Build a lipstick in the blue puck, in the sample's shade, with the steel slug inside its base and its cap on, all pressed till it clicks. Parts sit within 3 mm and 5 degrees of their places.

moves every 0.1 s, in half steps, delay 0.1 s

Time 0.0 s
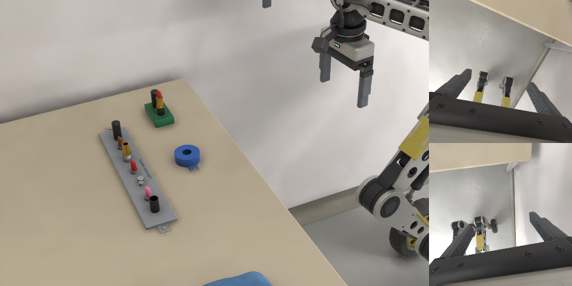C535 R519678655500600500450500587110e573628702 L559689559500600500450500587110e620645521

hold
B504500504
B513500513
B526501526
R497502497 L499502497 B538501539
B549502549
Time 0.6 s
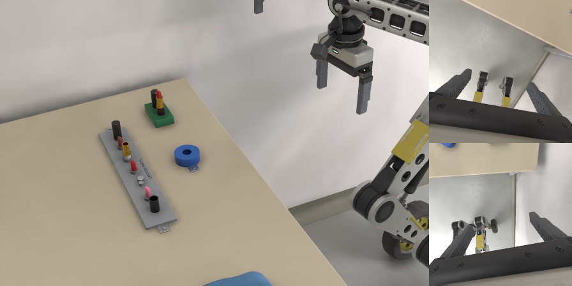C535 R508678640500600500444500583110e559628690 L556689547500600500444500583110e619645513

R499500497 B556503556
B560503561
R501500498 L501500498 B561503562
L501500498 B559504561
B555504556
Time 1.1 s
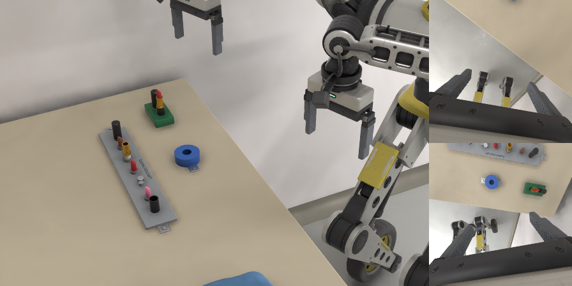C535 R480678586500600500427500568110e519628647 L548689507500600500426500568110e618645488

B548502549
B539501540
B528501529
L501498503 B515501516
R501498504 L499498504
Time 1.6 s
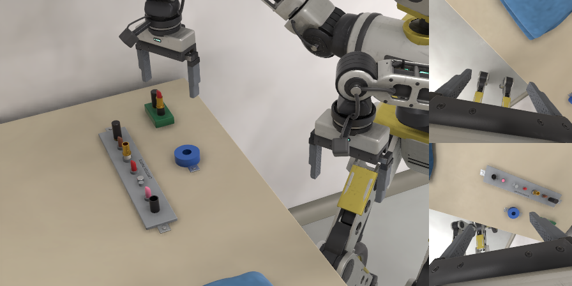C535 R471678551500600500418500557110e500628617 L549690482500600500418500557110e620645474

hold
hold
hold
hold
hold
R494522492500506500460
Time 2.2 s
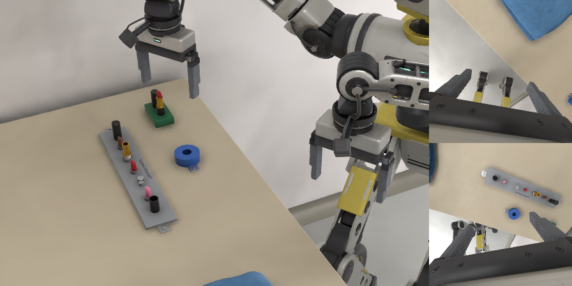C535 R471678553500600500418500557110e501628618 L549689483500600500418500557110e620645474

R489546484500514500460
R483566475500520500460
R480576470500524500467
R478582470500526500500
R478584470500526500500
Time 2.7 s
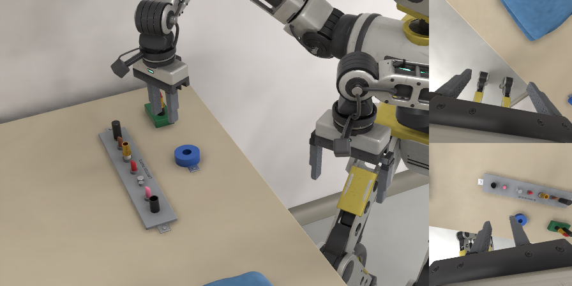C535 R466696546500600501431500572037e496631610 L549689483500600500418500557110e620645474

R480584470499524502500e476526463
R480582470497524501500e473536466
R478582470498526499500e477534461
R480580470500526500500e481530454
R483572474499522502500e487528458
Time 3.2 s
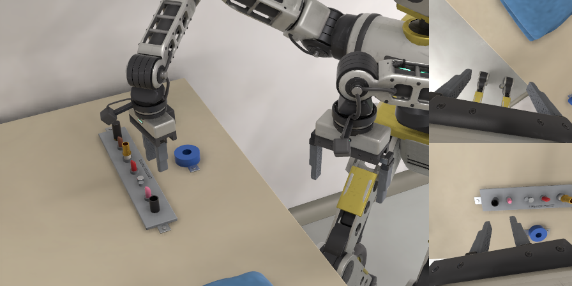C535 R461719537500600501450499587037e490640598 L549689483500600500418500557110e620644474

R486562479497518501500e490524465
R490546486498514499500
R494530492500510500500
R497514495
hold
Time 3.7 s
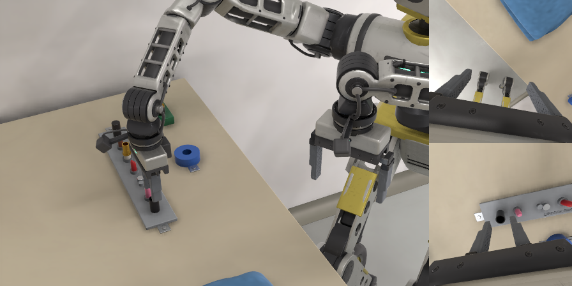C535 R459731534500600500461500592037e488645591 L549689483500600500418500557110e620645474

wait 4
R499500502
hold
hold
hold
R500520500
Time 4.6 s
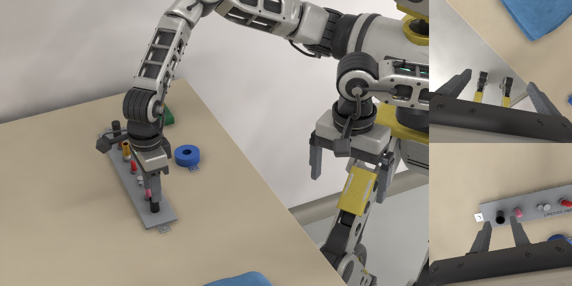C535 R459731534500600500461500592037e488644592 L549689483500600500418500557110e620645474

R500536500
R500532500
R501516498
R500506500
hold
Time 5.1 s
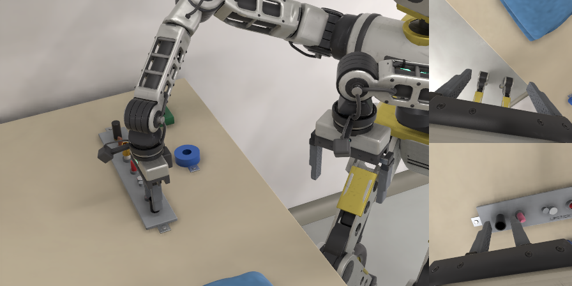C535 R459737534500600500461500592037e487647590 L549689483500600500418500557110e620645474

R500500500500500500463
R500500500
hold
hold
hold
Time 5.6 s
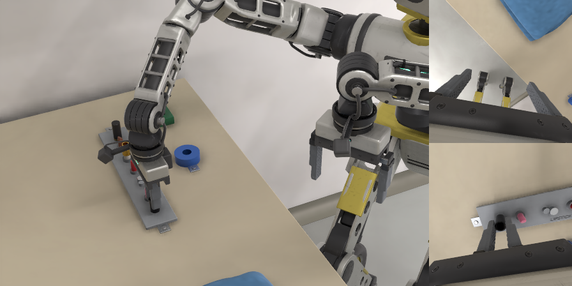C535 R459737534500600500461500592020e487647590 L549689483500600500418500557110e620645474

hold
R500486500
R501472503
R509464524
R518462548
R527468572
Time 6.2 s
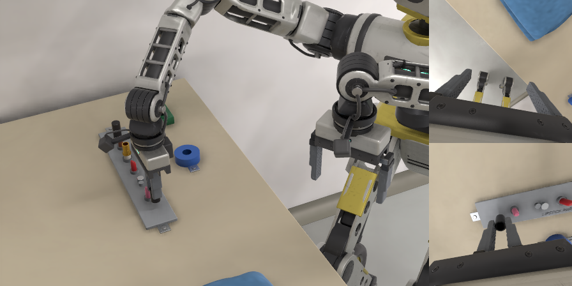C535 R460730539500600500461500592020e489643598 L549689483500600500418500557110e620645474

R532478588
R534488595
R535494598
R535500598e530510602
R536506594e540496585
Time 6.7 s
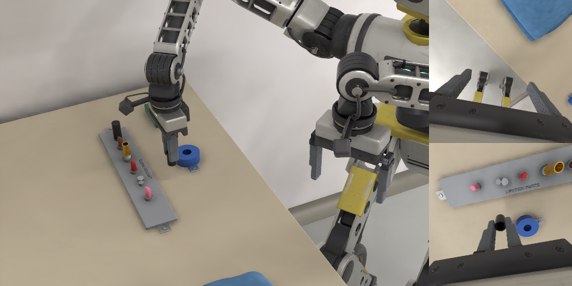C535 R470726565500600499461501592020e494643627 L549689483500600500418500557110e620645474

R531514578e538488559
R522518560e530486537
R512518540
R506514521
R502508507
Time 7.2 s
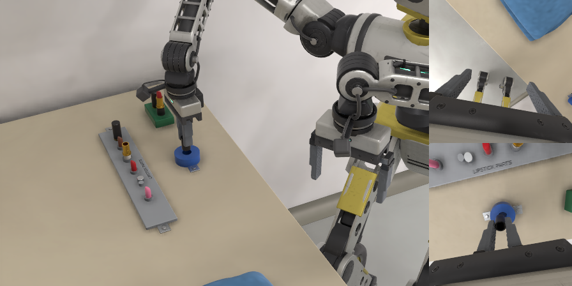C535 R475731579500600500461500592020e501641637 L549689483500600500418500557110e620645474

R499504502
hold
hold
hold
R498506499
R497514501
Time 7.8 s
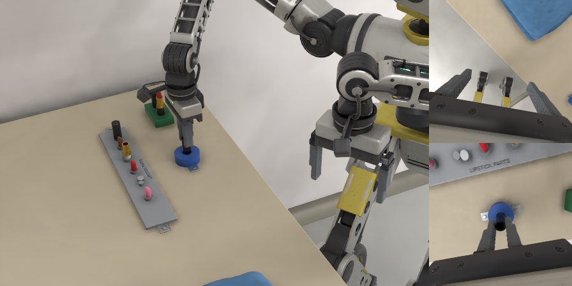C535 R475732579500600500461500592020e500641637 L549689483500600500418500557110e620645474

R499516502
R500514500
R500508500
hold
R500500500
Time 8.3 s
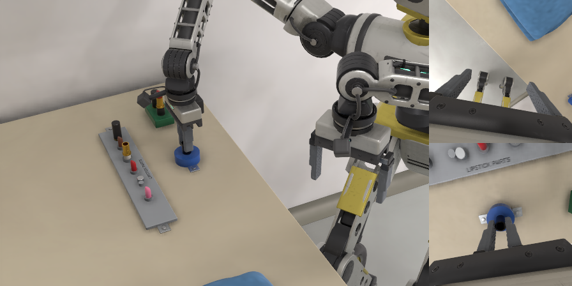C535 R475735580500600500461500592020e499642636 L549689483500600500418500557110e620645474

hold
R500502500
R500508500
R500514500
R500512500
R500508500500500500517
R500506500
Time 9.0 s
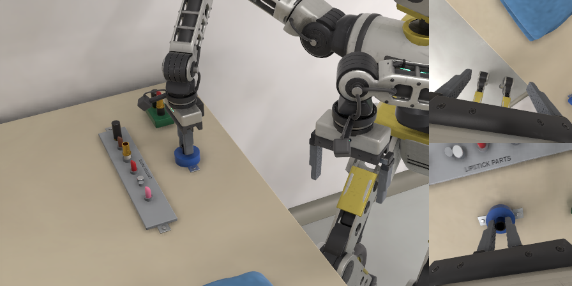C535 R475737580500600500461500592020e498644636 L549689483500600500418500557110e620645474

hold
R500500500
hold
hold
hold
R495480496500524500500
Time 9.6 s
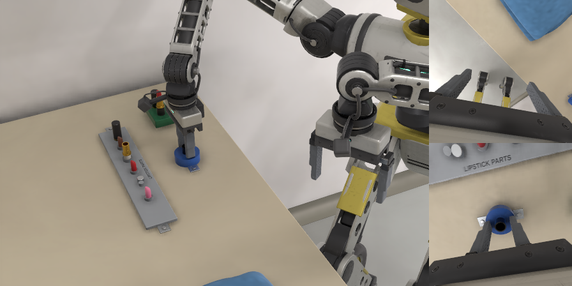C535 R475737580500600500461500592037e498644636 L549689483500600500418500557110e620645474

R488462492500548500500
R473458479500568500500e500480481
R456466467500582500493e488486465
R446484459500586500500e478496453
R441498455500586500500e471500440
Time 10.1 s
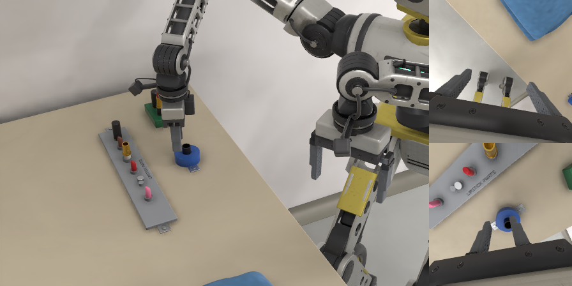C535 R469729575500600500509500600033e498640632 L549689483500600500418500557110e620645474

R439510455500588500500e472500432
R441518455499586502500e475502429
R450522460497578501500e479506434
R458522467497566501500
R470518477499548502500
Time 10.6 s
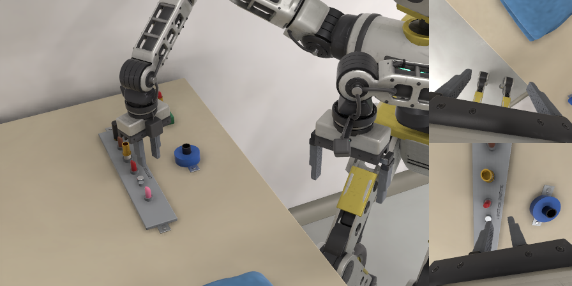C535 R452733562501600500582500557030e490642610 L549689483500600500418500557110e620645474

R481514487499530502500
R491508495499516502500
hold
R500500500500500500500
hold
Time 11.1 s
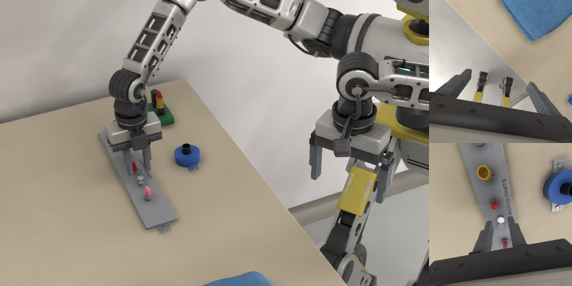C535 R449735559500600500592500539030e489642606 L549689483500600500418500557110e620645474

R500502500
R500510500
R499518502
R499522502
R500520500
R500514500
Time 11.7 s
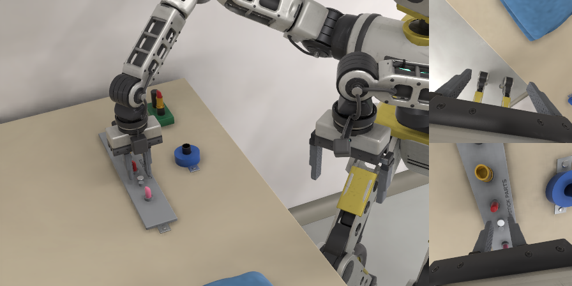C535 R449739560500600500592500539030e488644605 L549689483500600500418500557110e620645474

R500508500
hold
hold
R500500500500500500479
hold
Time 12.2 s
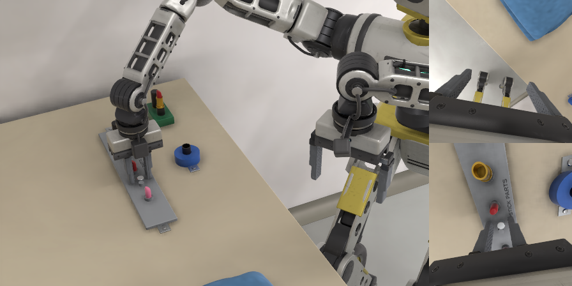C535 R449741560500600500592500539030e488645605 L549689483500600500418500557110e620645474

hold
hold
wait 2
R500486500
R504470501
R517460512
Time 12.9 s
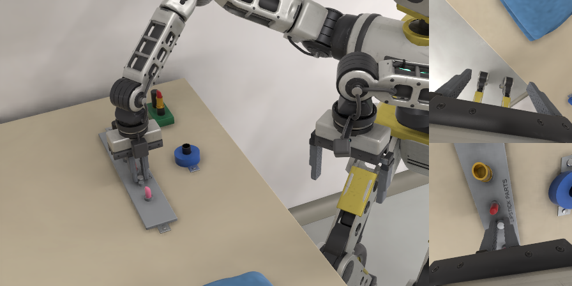C535 R449738560500600500592500539014e489643606 L549689483500600500418500557110e620645474

R532456525
R550458542
R565466553
R572476557e545460561
R572486557e546462551
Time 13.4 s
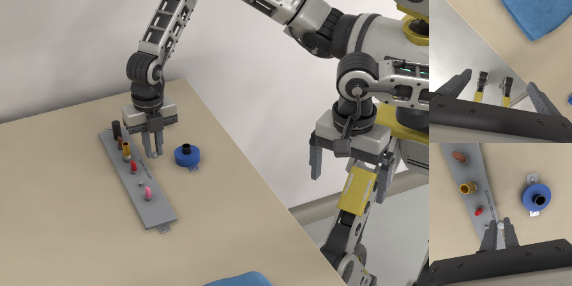C535 R461728570499600499592501539014e498633622 L549689483500600500418500557110e620645474

R562500550e538472538
R548512539e528482524
R529516522
R511512510
R503508503
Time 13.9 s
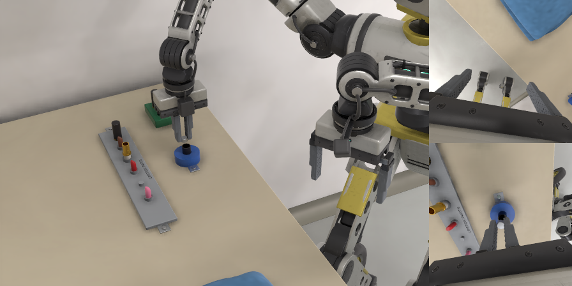C535 R474729580500600500592500539014e504629628 L549689483500600500418500557110e620645474

R502506501
hold
hold
hold
R499506502
R499514502
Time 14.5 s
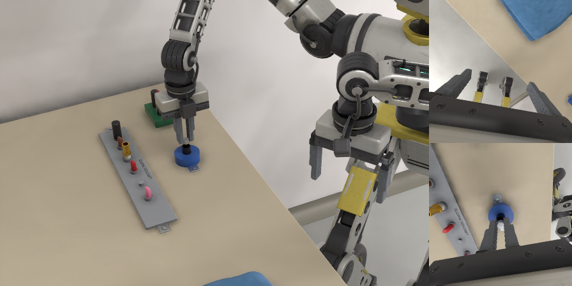C535 R474730580500600500592500539014e504629627 L549689483500600500418500557110e620645474

R500516500
R498514499
hold
R500502500
hold
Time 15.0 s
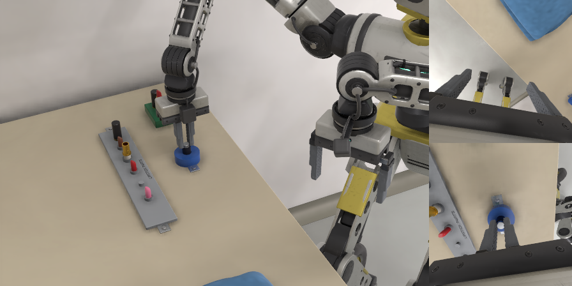C535 R474734580500600500592500539014e502631627 L549689483500600500418500557110e620645474

hold
R500500500500500500512
hold
hold
hold
hold
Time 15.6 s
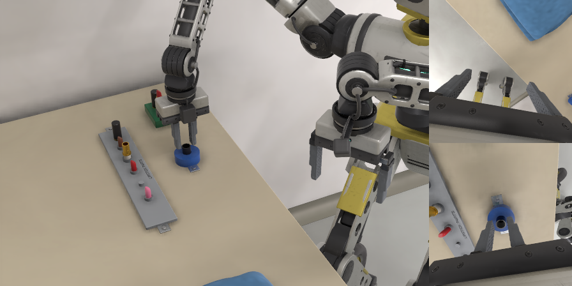C535 R474734580500600500592500539026e502631627 L549689483500600500418500557110e620645474

hold
R485492499500476500507
R466484500500452500500
R450482498500432500500
R437484498500418500500e479542518
R433486499500414500500e475546511
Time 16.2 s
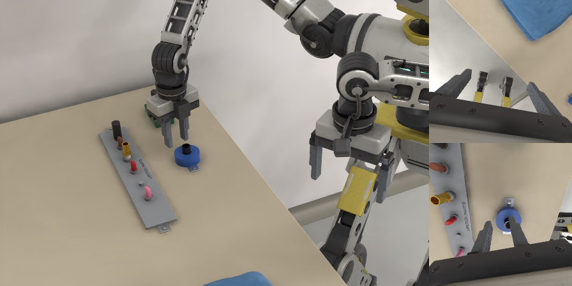C535 R466730580500600500569500572033e499638631 L549689483500600500418500557110e620645474

R433488499500412500500e475546505
R431490498500412500500
R431492498502414501500
R439496499499422502500
R450498498499432502500
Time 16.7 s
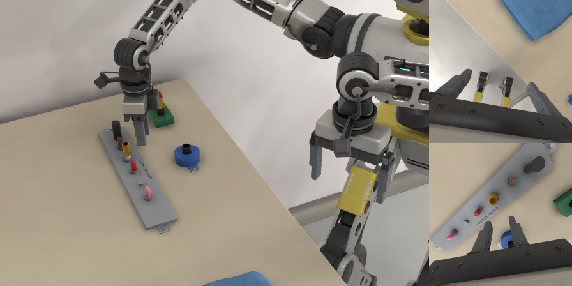C535 R447727580500600500494500600033e492651630 L549689483500600500418500557110e620645474

R463500498500450500500
R475504498500468500500
R488504498499484502500
hold
hold
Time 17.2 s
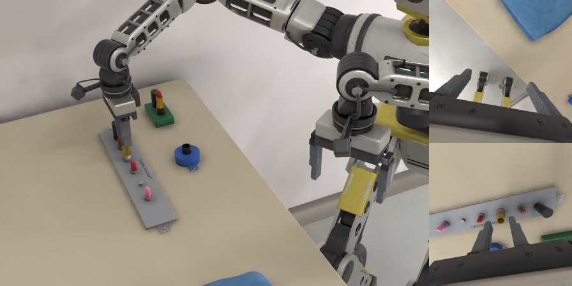C535 R440728579500600500461500592033e490653627 L549689483500600500418500557110e620645474

R499526502
R499548502
R500540500
R501518498
R500506500
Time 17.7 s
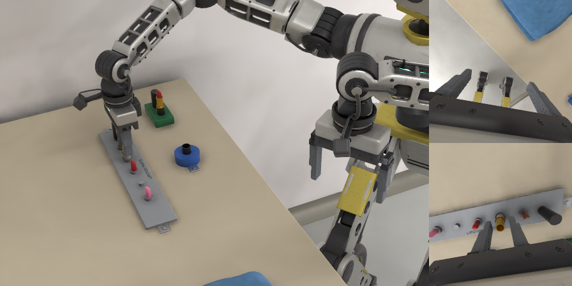C535 R440735579500600500461500592033e489655626 L549689483500600500418500557110e620645474

hold
hold
R500500500500500500467
hold
hold
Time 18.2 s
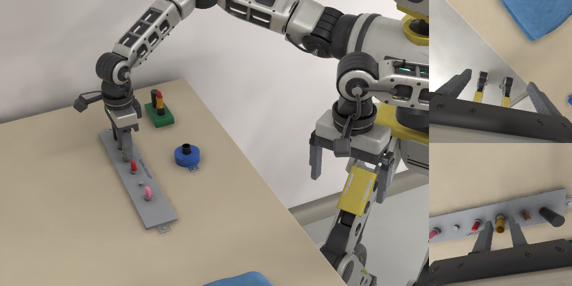C535 R440736579500600500461500592016e489655626 L549689483500600500418500557110e620645474

hold
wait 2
R500486500
R504470499
R523458499
R544456500
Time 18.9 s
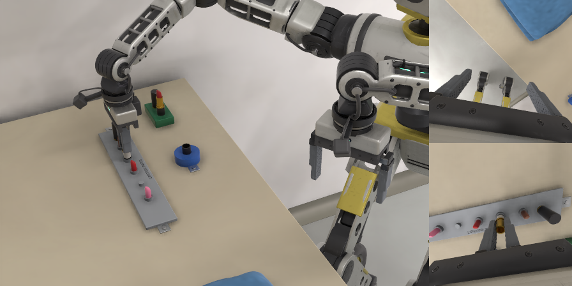C535 R441731579500600499461500592016e490654629 L549689483500600500418500557110e620645474

R567458501e527476538
R588466501e536464539
R599476501e539458534
R597488500
R582500500
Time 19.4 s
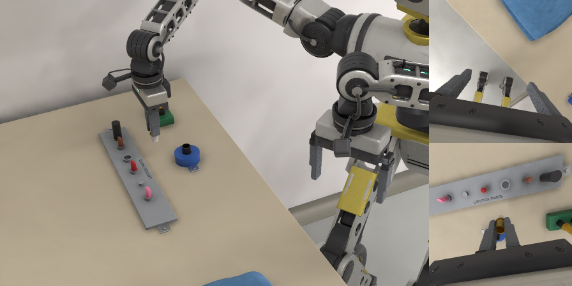C535 R460722580499600499461500592016e498647638 L549689483500600500418500557110e620645474

R565510500
R540514500
R517514499
R504510499
R500506500
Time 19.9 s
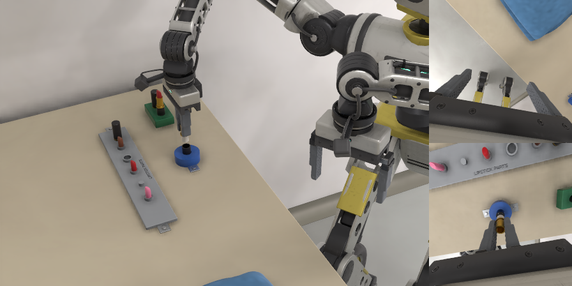C535 R475725580500600500461500592016e502642640 L549689483500600500418500557110e620645474

R500502500
hold
hold
R500506500
R500514500
R500516500
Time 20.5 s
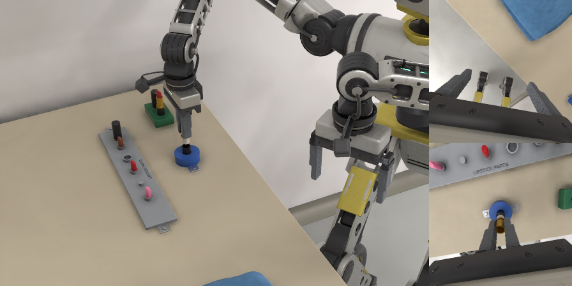C535 R475726580500600500461500592016e502642640 L549689483500600500418500557110e620645474

R500514500
R500508500
R500504500
hold
hold
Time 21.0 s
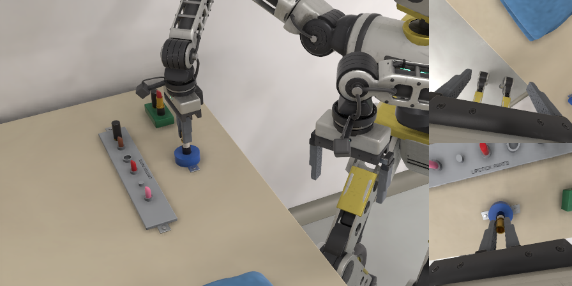C535 R475729580500600500461500592016e501644640 L549689483500600500418500557110e620645474

R500512500
R500526500
R500530500
R500528500
hold
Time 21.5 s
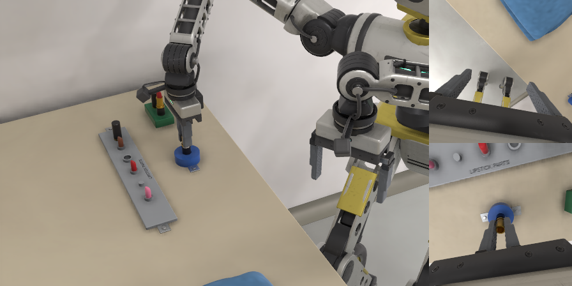C535 R475732580500600500461500592016e499646639 L549689483500600500418500557110e620645474

hold
R501516503
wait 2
R502506501
R502498501501500498517
R502498501
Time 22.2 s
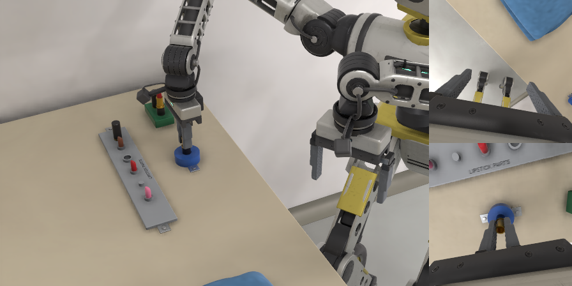C535 R474732580500600500461500592016e500646640 L549689483500600500418500557110e620645474

hold
hold
hold
hold
R479496493
R459494484
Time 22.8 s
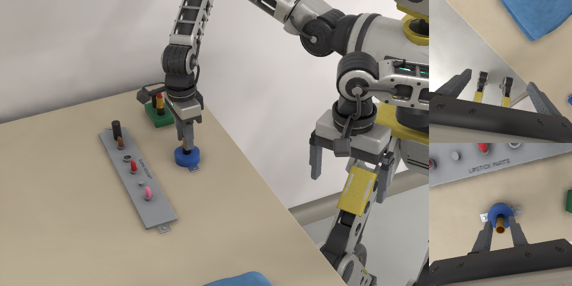C535 R473732579500600500461500592033e499647639 L549689483500600500418500557110e620645474

R442494477e471532478
R430492471500500500495e468536470
R425492471e466532462
R428494474e473506453
R435496474e478490446
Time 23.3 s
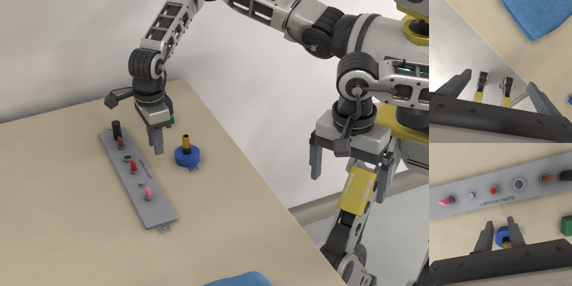C535 R454730572501600500461500592028e491654630 L549689483500600500418500557110e620645474

R443498475
R459504482
R477506488
R489502494
R496500499
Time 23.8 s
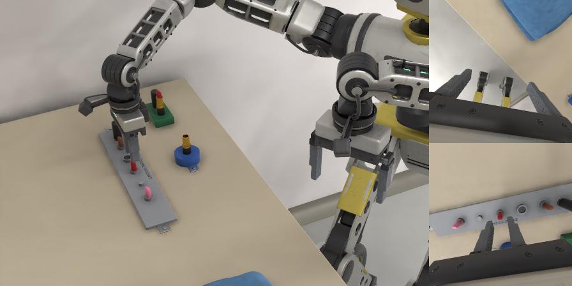C535 R445730567501600500461500592028e488652621 L549689483500600500418500557110e620645474

hold
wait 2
R500522500
R500542500
R500536500
R500518500
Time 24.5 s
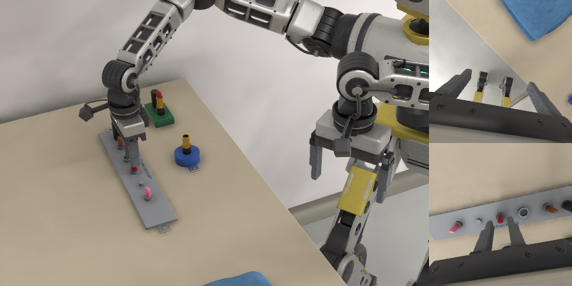C535 R445735568500600500461500592028e487653620 L549689483500600500418500557110e620645474

hold
hold
R500500500500500500479
hold
hold
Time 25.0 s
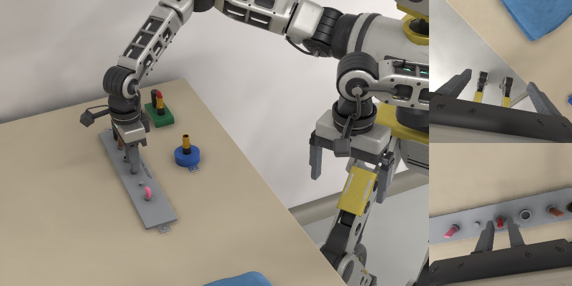C535 R445737568500600500461500592011e487654619 L549689483500600500418500557110e620645474

hold
hold
R500500500500500500504
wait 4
R500486500
R502472501
R517458506
R534448513
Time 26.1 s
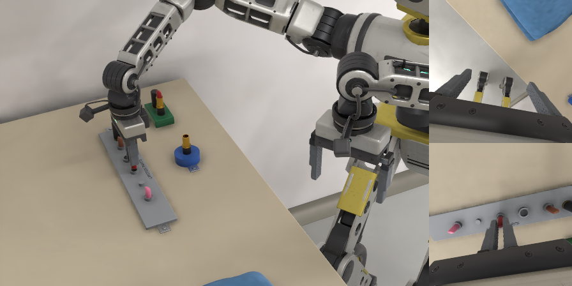C535 R445733568500600500461500592011e487653620 L549689483500600500418500557110e620645474

R550450521e521508559
R559458526e522524566
R561466524e524516556
R564472523e530486544
R567476526e536466537
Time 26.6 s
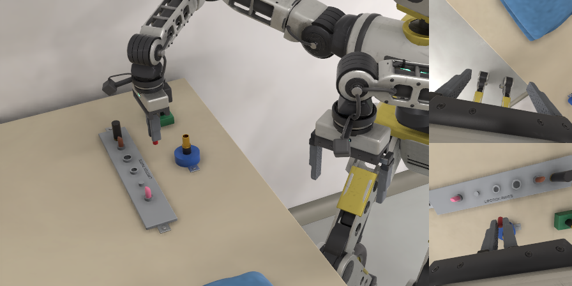C535 R460721573500600499461501592011e493655636 L549689483500600500418500557110e620645474

R565484528
R559494526
R542504518
R522512509
R507512504
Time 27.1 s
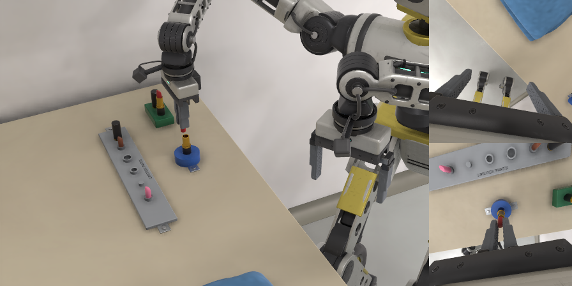C535 R475720580500600500461500592011e502647644 L549689483500600500418500557110e620645474

hold
hold
R500506500
R500512500
R500516500
R500514500
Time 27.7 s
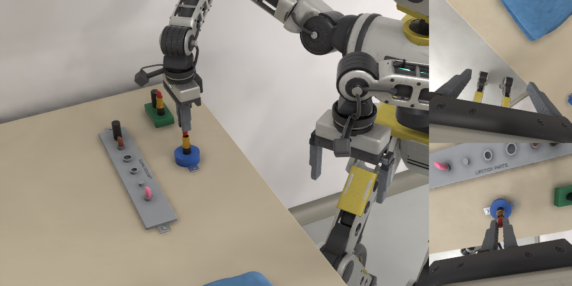C535 R475721580500600500461500592011e502647644 L549689483500600500418500557110e620645474

R500508500
hold
hold
R500512500
R500522500
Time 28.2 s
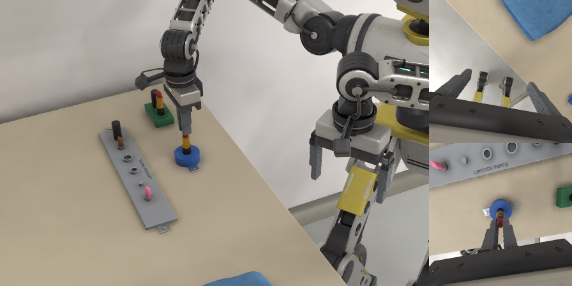C535 R475723580500600500461500592011e502648644 L549689483500600500418500557110e620645474

R500522500
R500518500
hold
R500514500
R502500501
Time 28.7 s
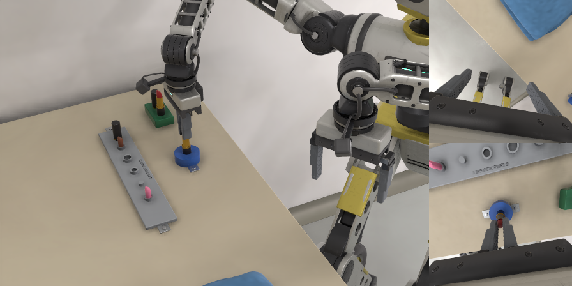C535 R475726580500600500461500592011e501649643 L549689483500600500418500557110e620645474

R502488501
R502486501
hold
hold
hold
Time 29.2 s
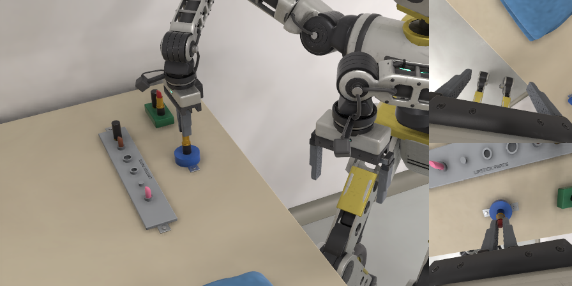C535 R475724580500600500461500592011e501648644 L549689483500600500418500557110e620645474

R500508500
R500514500500500500517
R500510500
hold
R500500500
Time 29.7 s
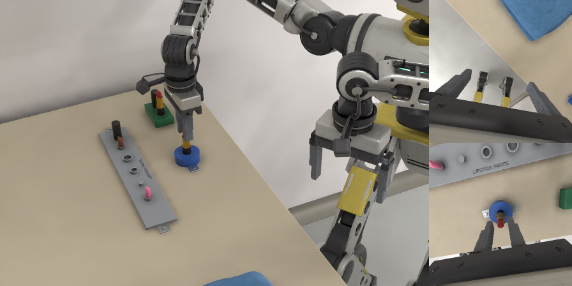C535 R475726580500600500461500592028e501649643 L549689483500600500418500557110e620645474

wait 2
R492478504500500500509
R480456510
R457454522
R437464532
R426476539
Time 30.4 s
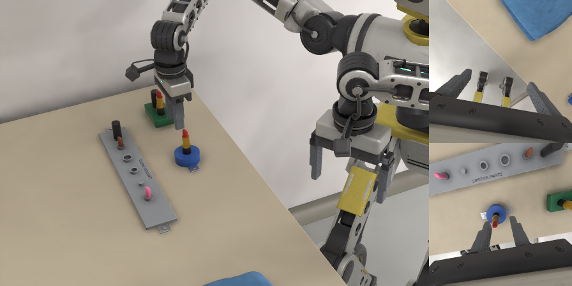C535 R466717584500600500461500592037e503647645 L549689483500600500418500557110e620645474

R421490541
R419502543
R419512541
R422518540
R424526538
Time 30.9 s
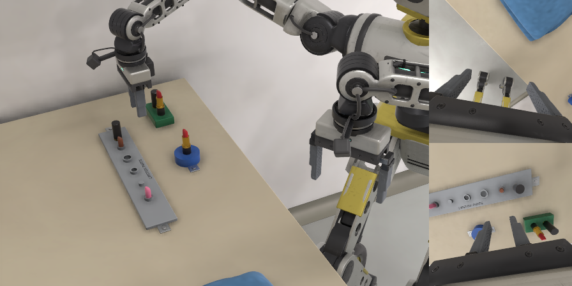C535 R444718595501600499461501592037e498655643 L549689483500600500418500557110e620645474

R434532533e476542484
R449536527
R469534517
R485528508
R493514502
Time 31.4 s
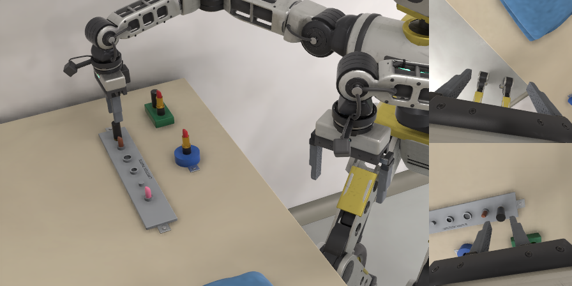C535 R432727602500600500461501592037e493665640 L549689483500600500418500557110e620645474

hold
hold
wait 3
R501500498
hold
hold
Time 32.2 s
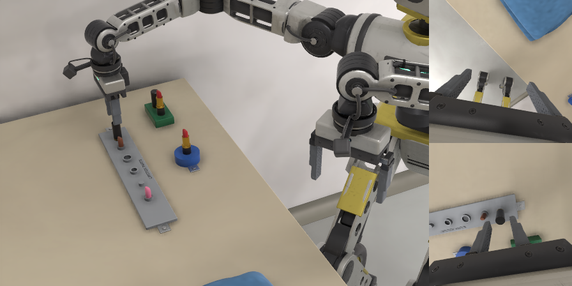C535 R432727602500600500461500592037e493665639 L549689483500600500418500557110e620645474

hold
R501528498
R501554498
R500546500
R500520500
R500506500
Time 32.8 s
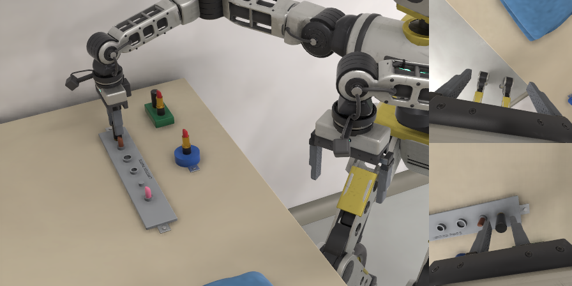C535 R432735601500600500461500592037e492669639 L549689483500600500418500557110e620645474

hold
hold
R500498500500500500463
hold
hold
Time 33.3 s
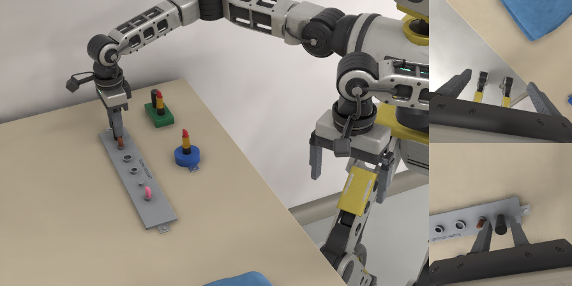C535 R432736601500600500461500592020e492670639 L549689483500600500418500557110e620645474

hold
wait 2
R500488500
R503472497
R521456488
R540448480
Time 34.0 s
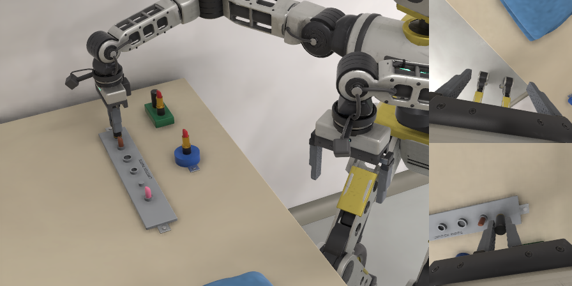C535 R433732601500600500461500592020e493664640 L549689483500600500418500557110e620645474

R561444469
R578448460
R588454455
R591460454
R591466452
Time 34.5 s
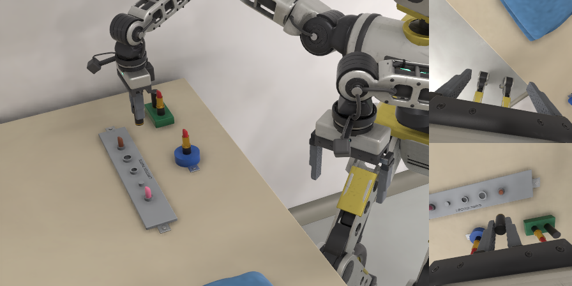C535 R452718591499600500461500592020e501648643 L549689483500600500418500557110e620645474

R591472454
R579482459
R561494467
R538504479
R519510487
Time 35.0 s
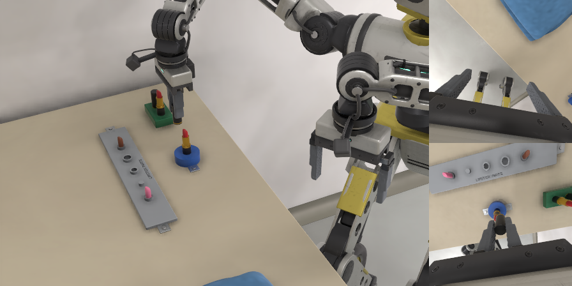C535 R473713581500600500461500592020e504643644 L549689483500600500418500557110e620645474

R508508494
R503504499
hold
hold
R497508501
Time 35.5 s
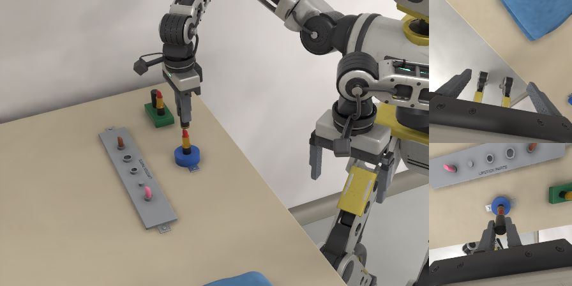C535 R475714580500600500461500592020e504643644 L549689483500600500418500557110e620645474

R497516501
R500524500e496500494
R500530500
R500528500
R500520500
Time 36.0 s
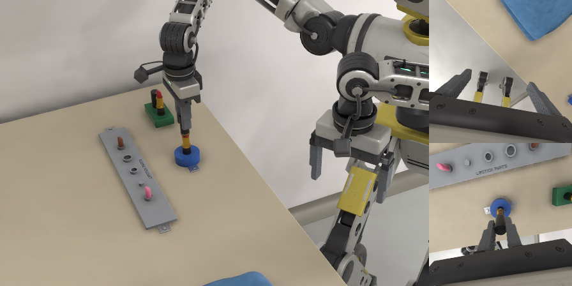C535 R475721580500600500461500592020e503645643 L549689483500600500418500557110e620645474

R500510500
R500502500
hold
hold
R500516500
R500532500
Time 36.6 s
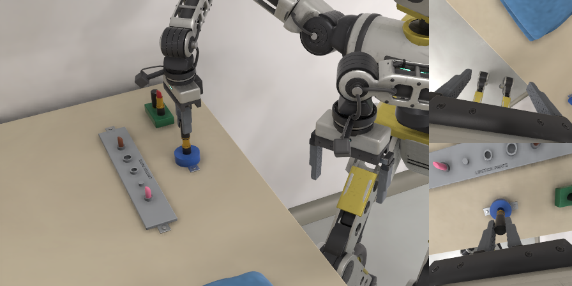C535 R475722580500600500461500592020e502646643 L549689483500600500418500557110e620645474

R500534500
R500526500
R500516500
R500514500
R500500500
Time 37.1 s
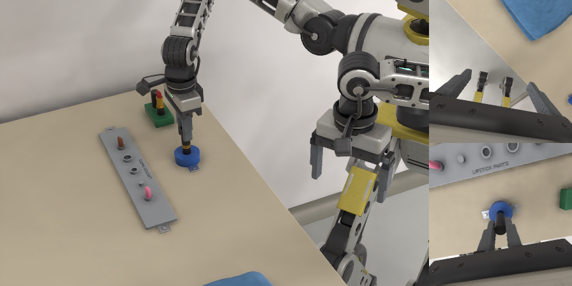C535 R475727580500600500461500592020e501647642 L549689483500600500418500557110e620645474

R500488500
R500486500
hold
hold
hold
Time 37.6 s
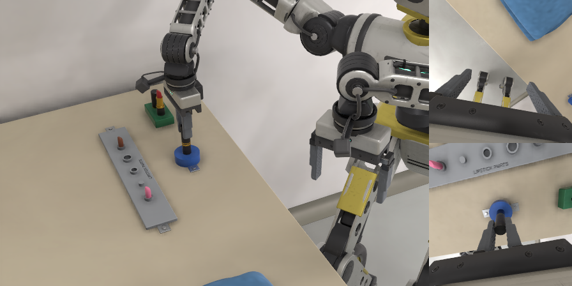C535 R475725580500600500461500592020e501647643 L549689483500600500418500557110e620645474

R500506500
R500514500500500500517
hold
hold
R500500500
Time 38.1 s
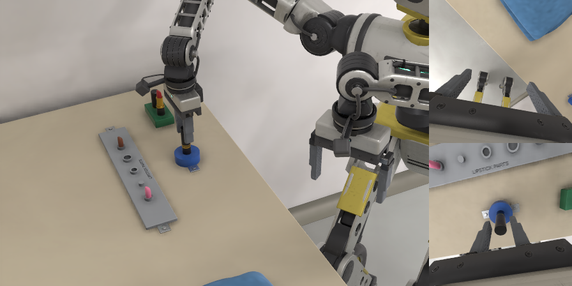C535 R475727580500600500461500592037e501647642 L549689483500600500418500557110e620645474

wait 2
R489476507500500500533
R478450516
R470432522
R467424525
R464418526
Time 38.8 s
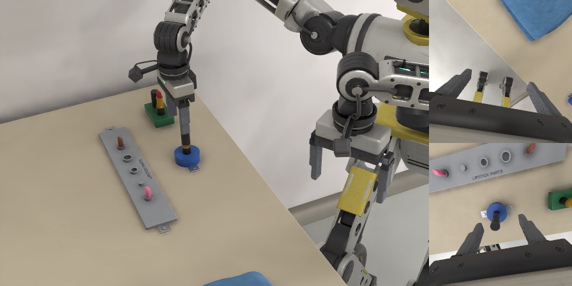C535 R470718583500600500461500592070e504644644 L549689483500600500418500557110e620645474

R465420524
R470434520e509482497
R477450518
R488472511
hold
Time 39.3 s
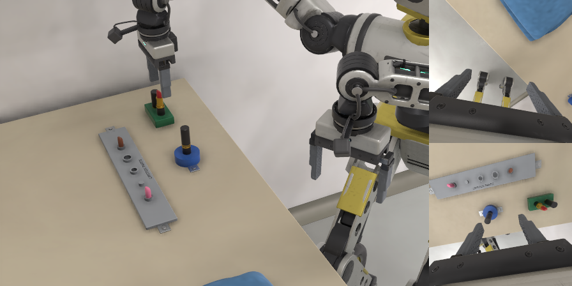C535 R462698589500600500461500592070e507640645 L549689483500600500418500557110e620645474

hold
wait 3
R500502500
hold
hold
hold
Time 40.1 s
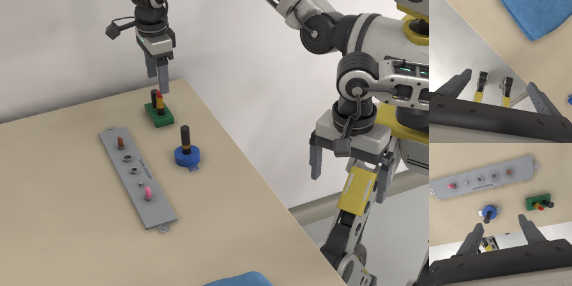C535 R461697589500600500461500592070e508639645 L549689483500600500418500557110e620645474

hold
hold
hold
hold
hold
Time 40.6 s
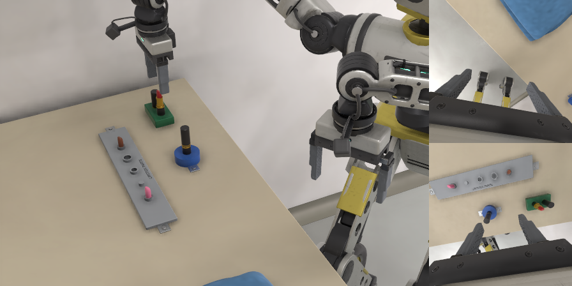C535 R461697589500600500461500592070e508639645 L549689483500600500418500557110e620645474

hold
hold
hold
hold
hold
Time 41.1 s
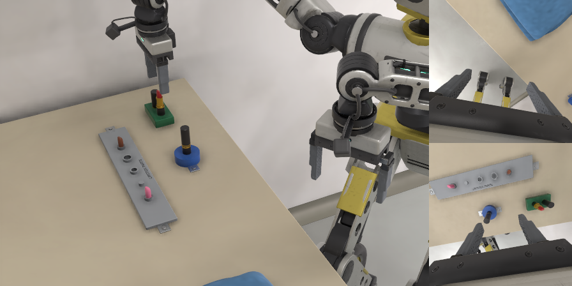C535 R461697589500600500461500592070e508639645 L549689483500600500418500557110e620645474

done
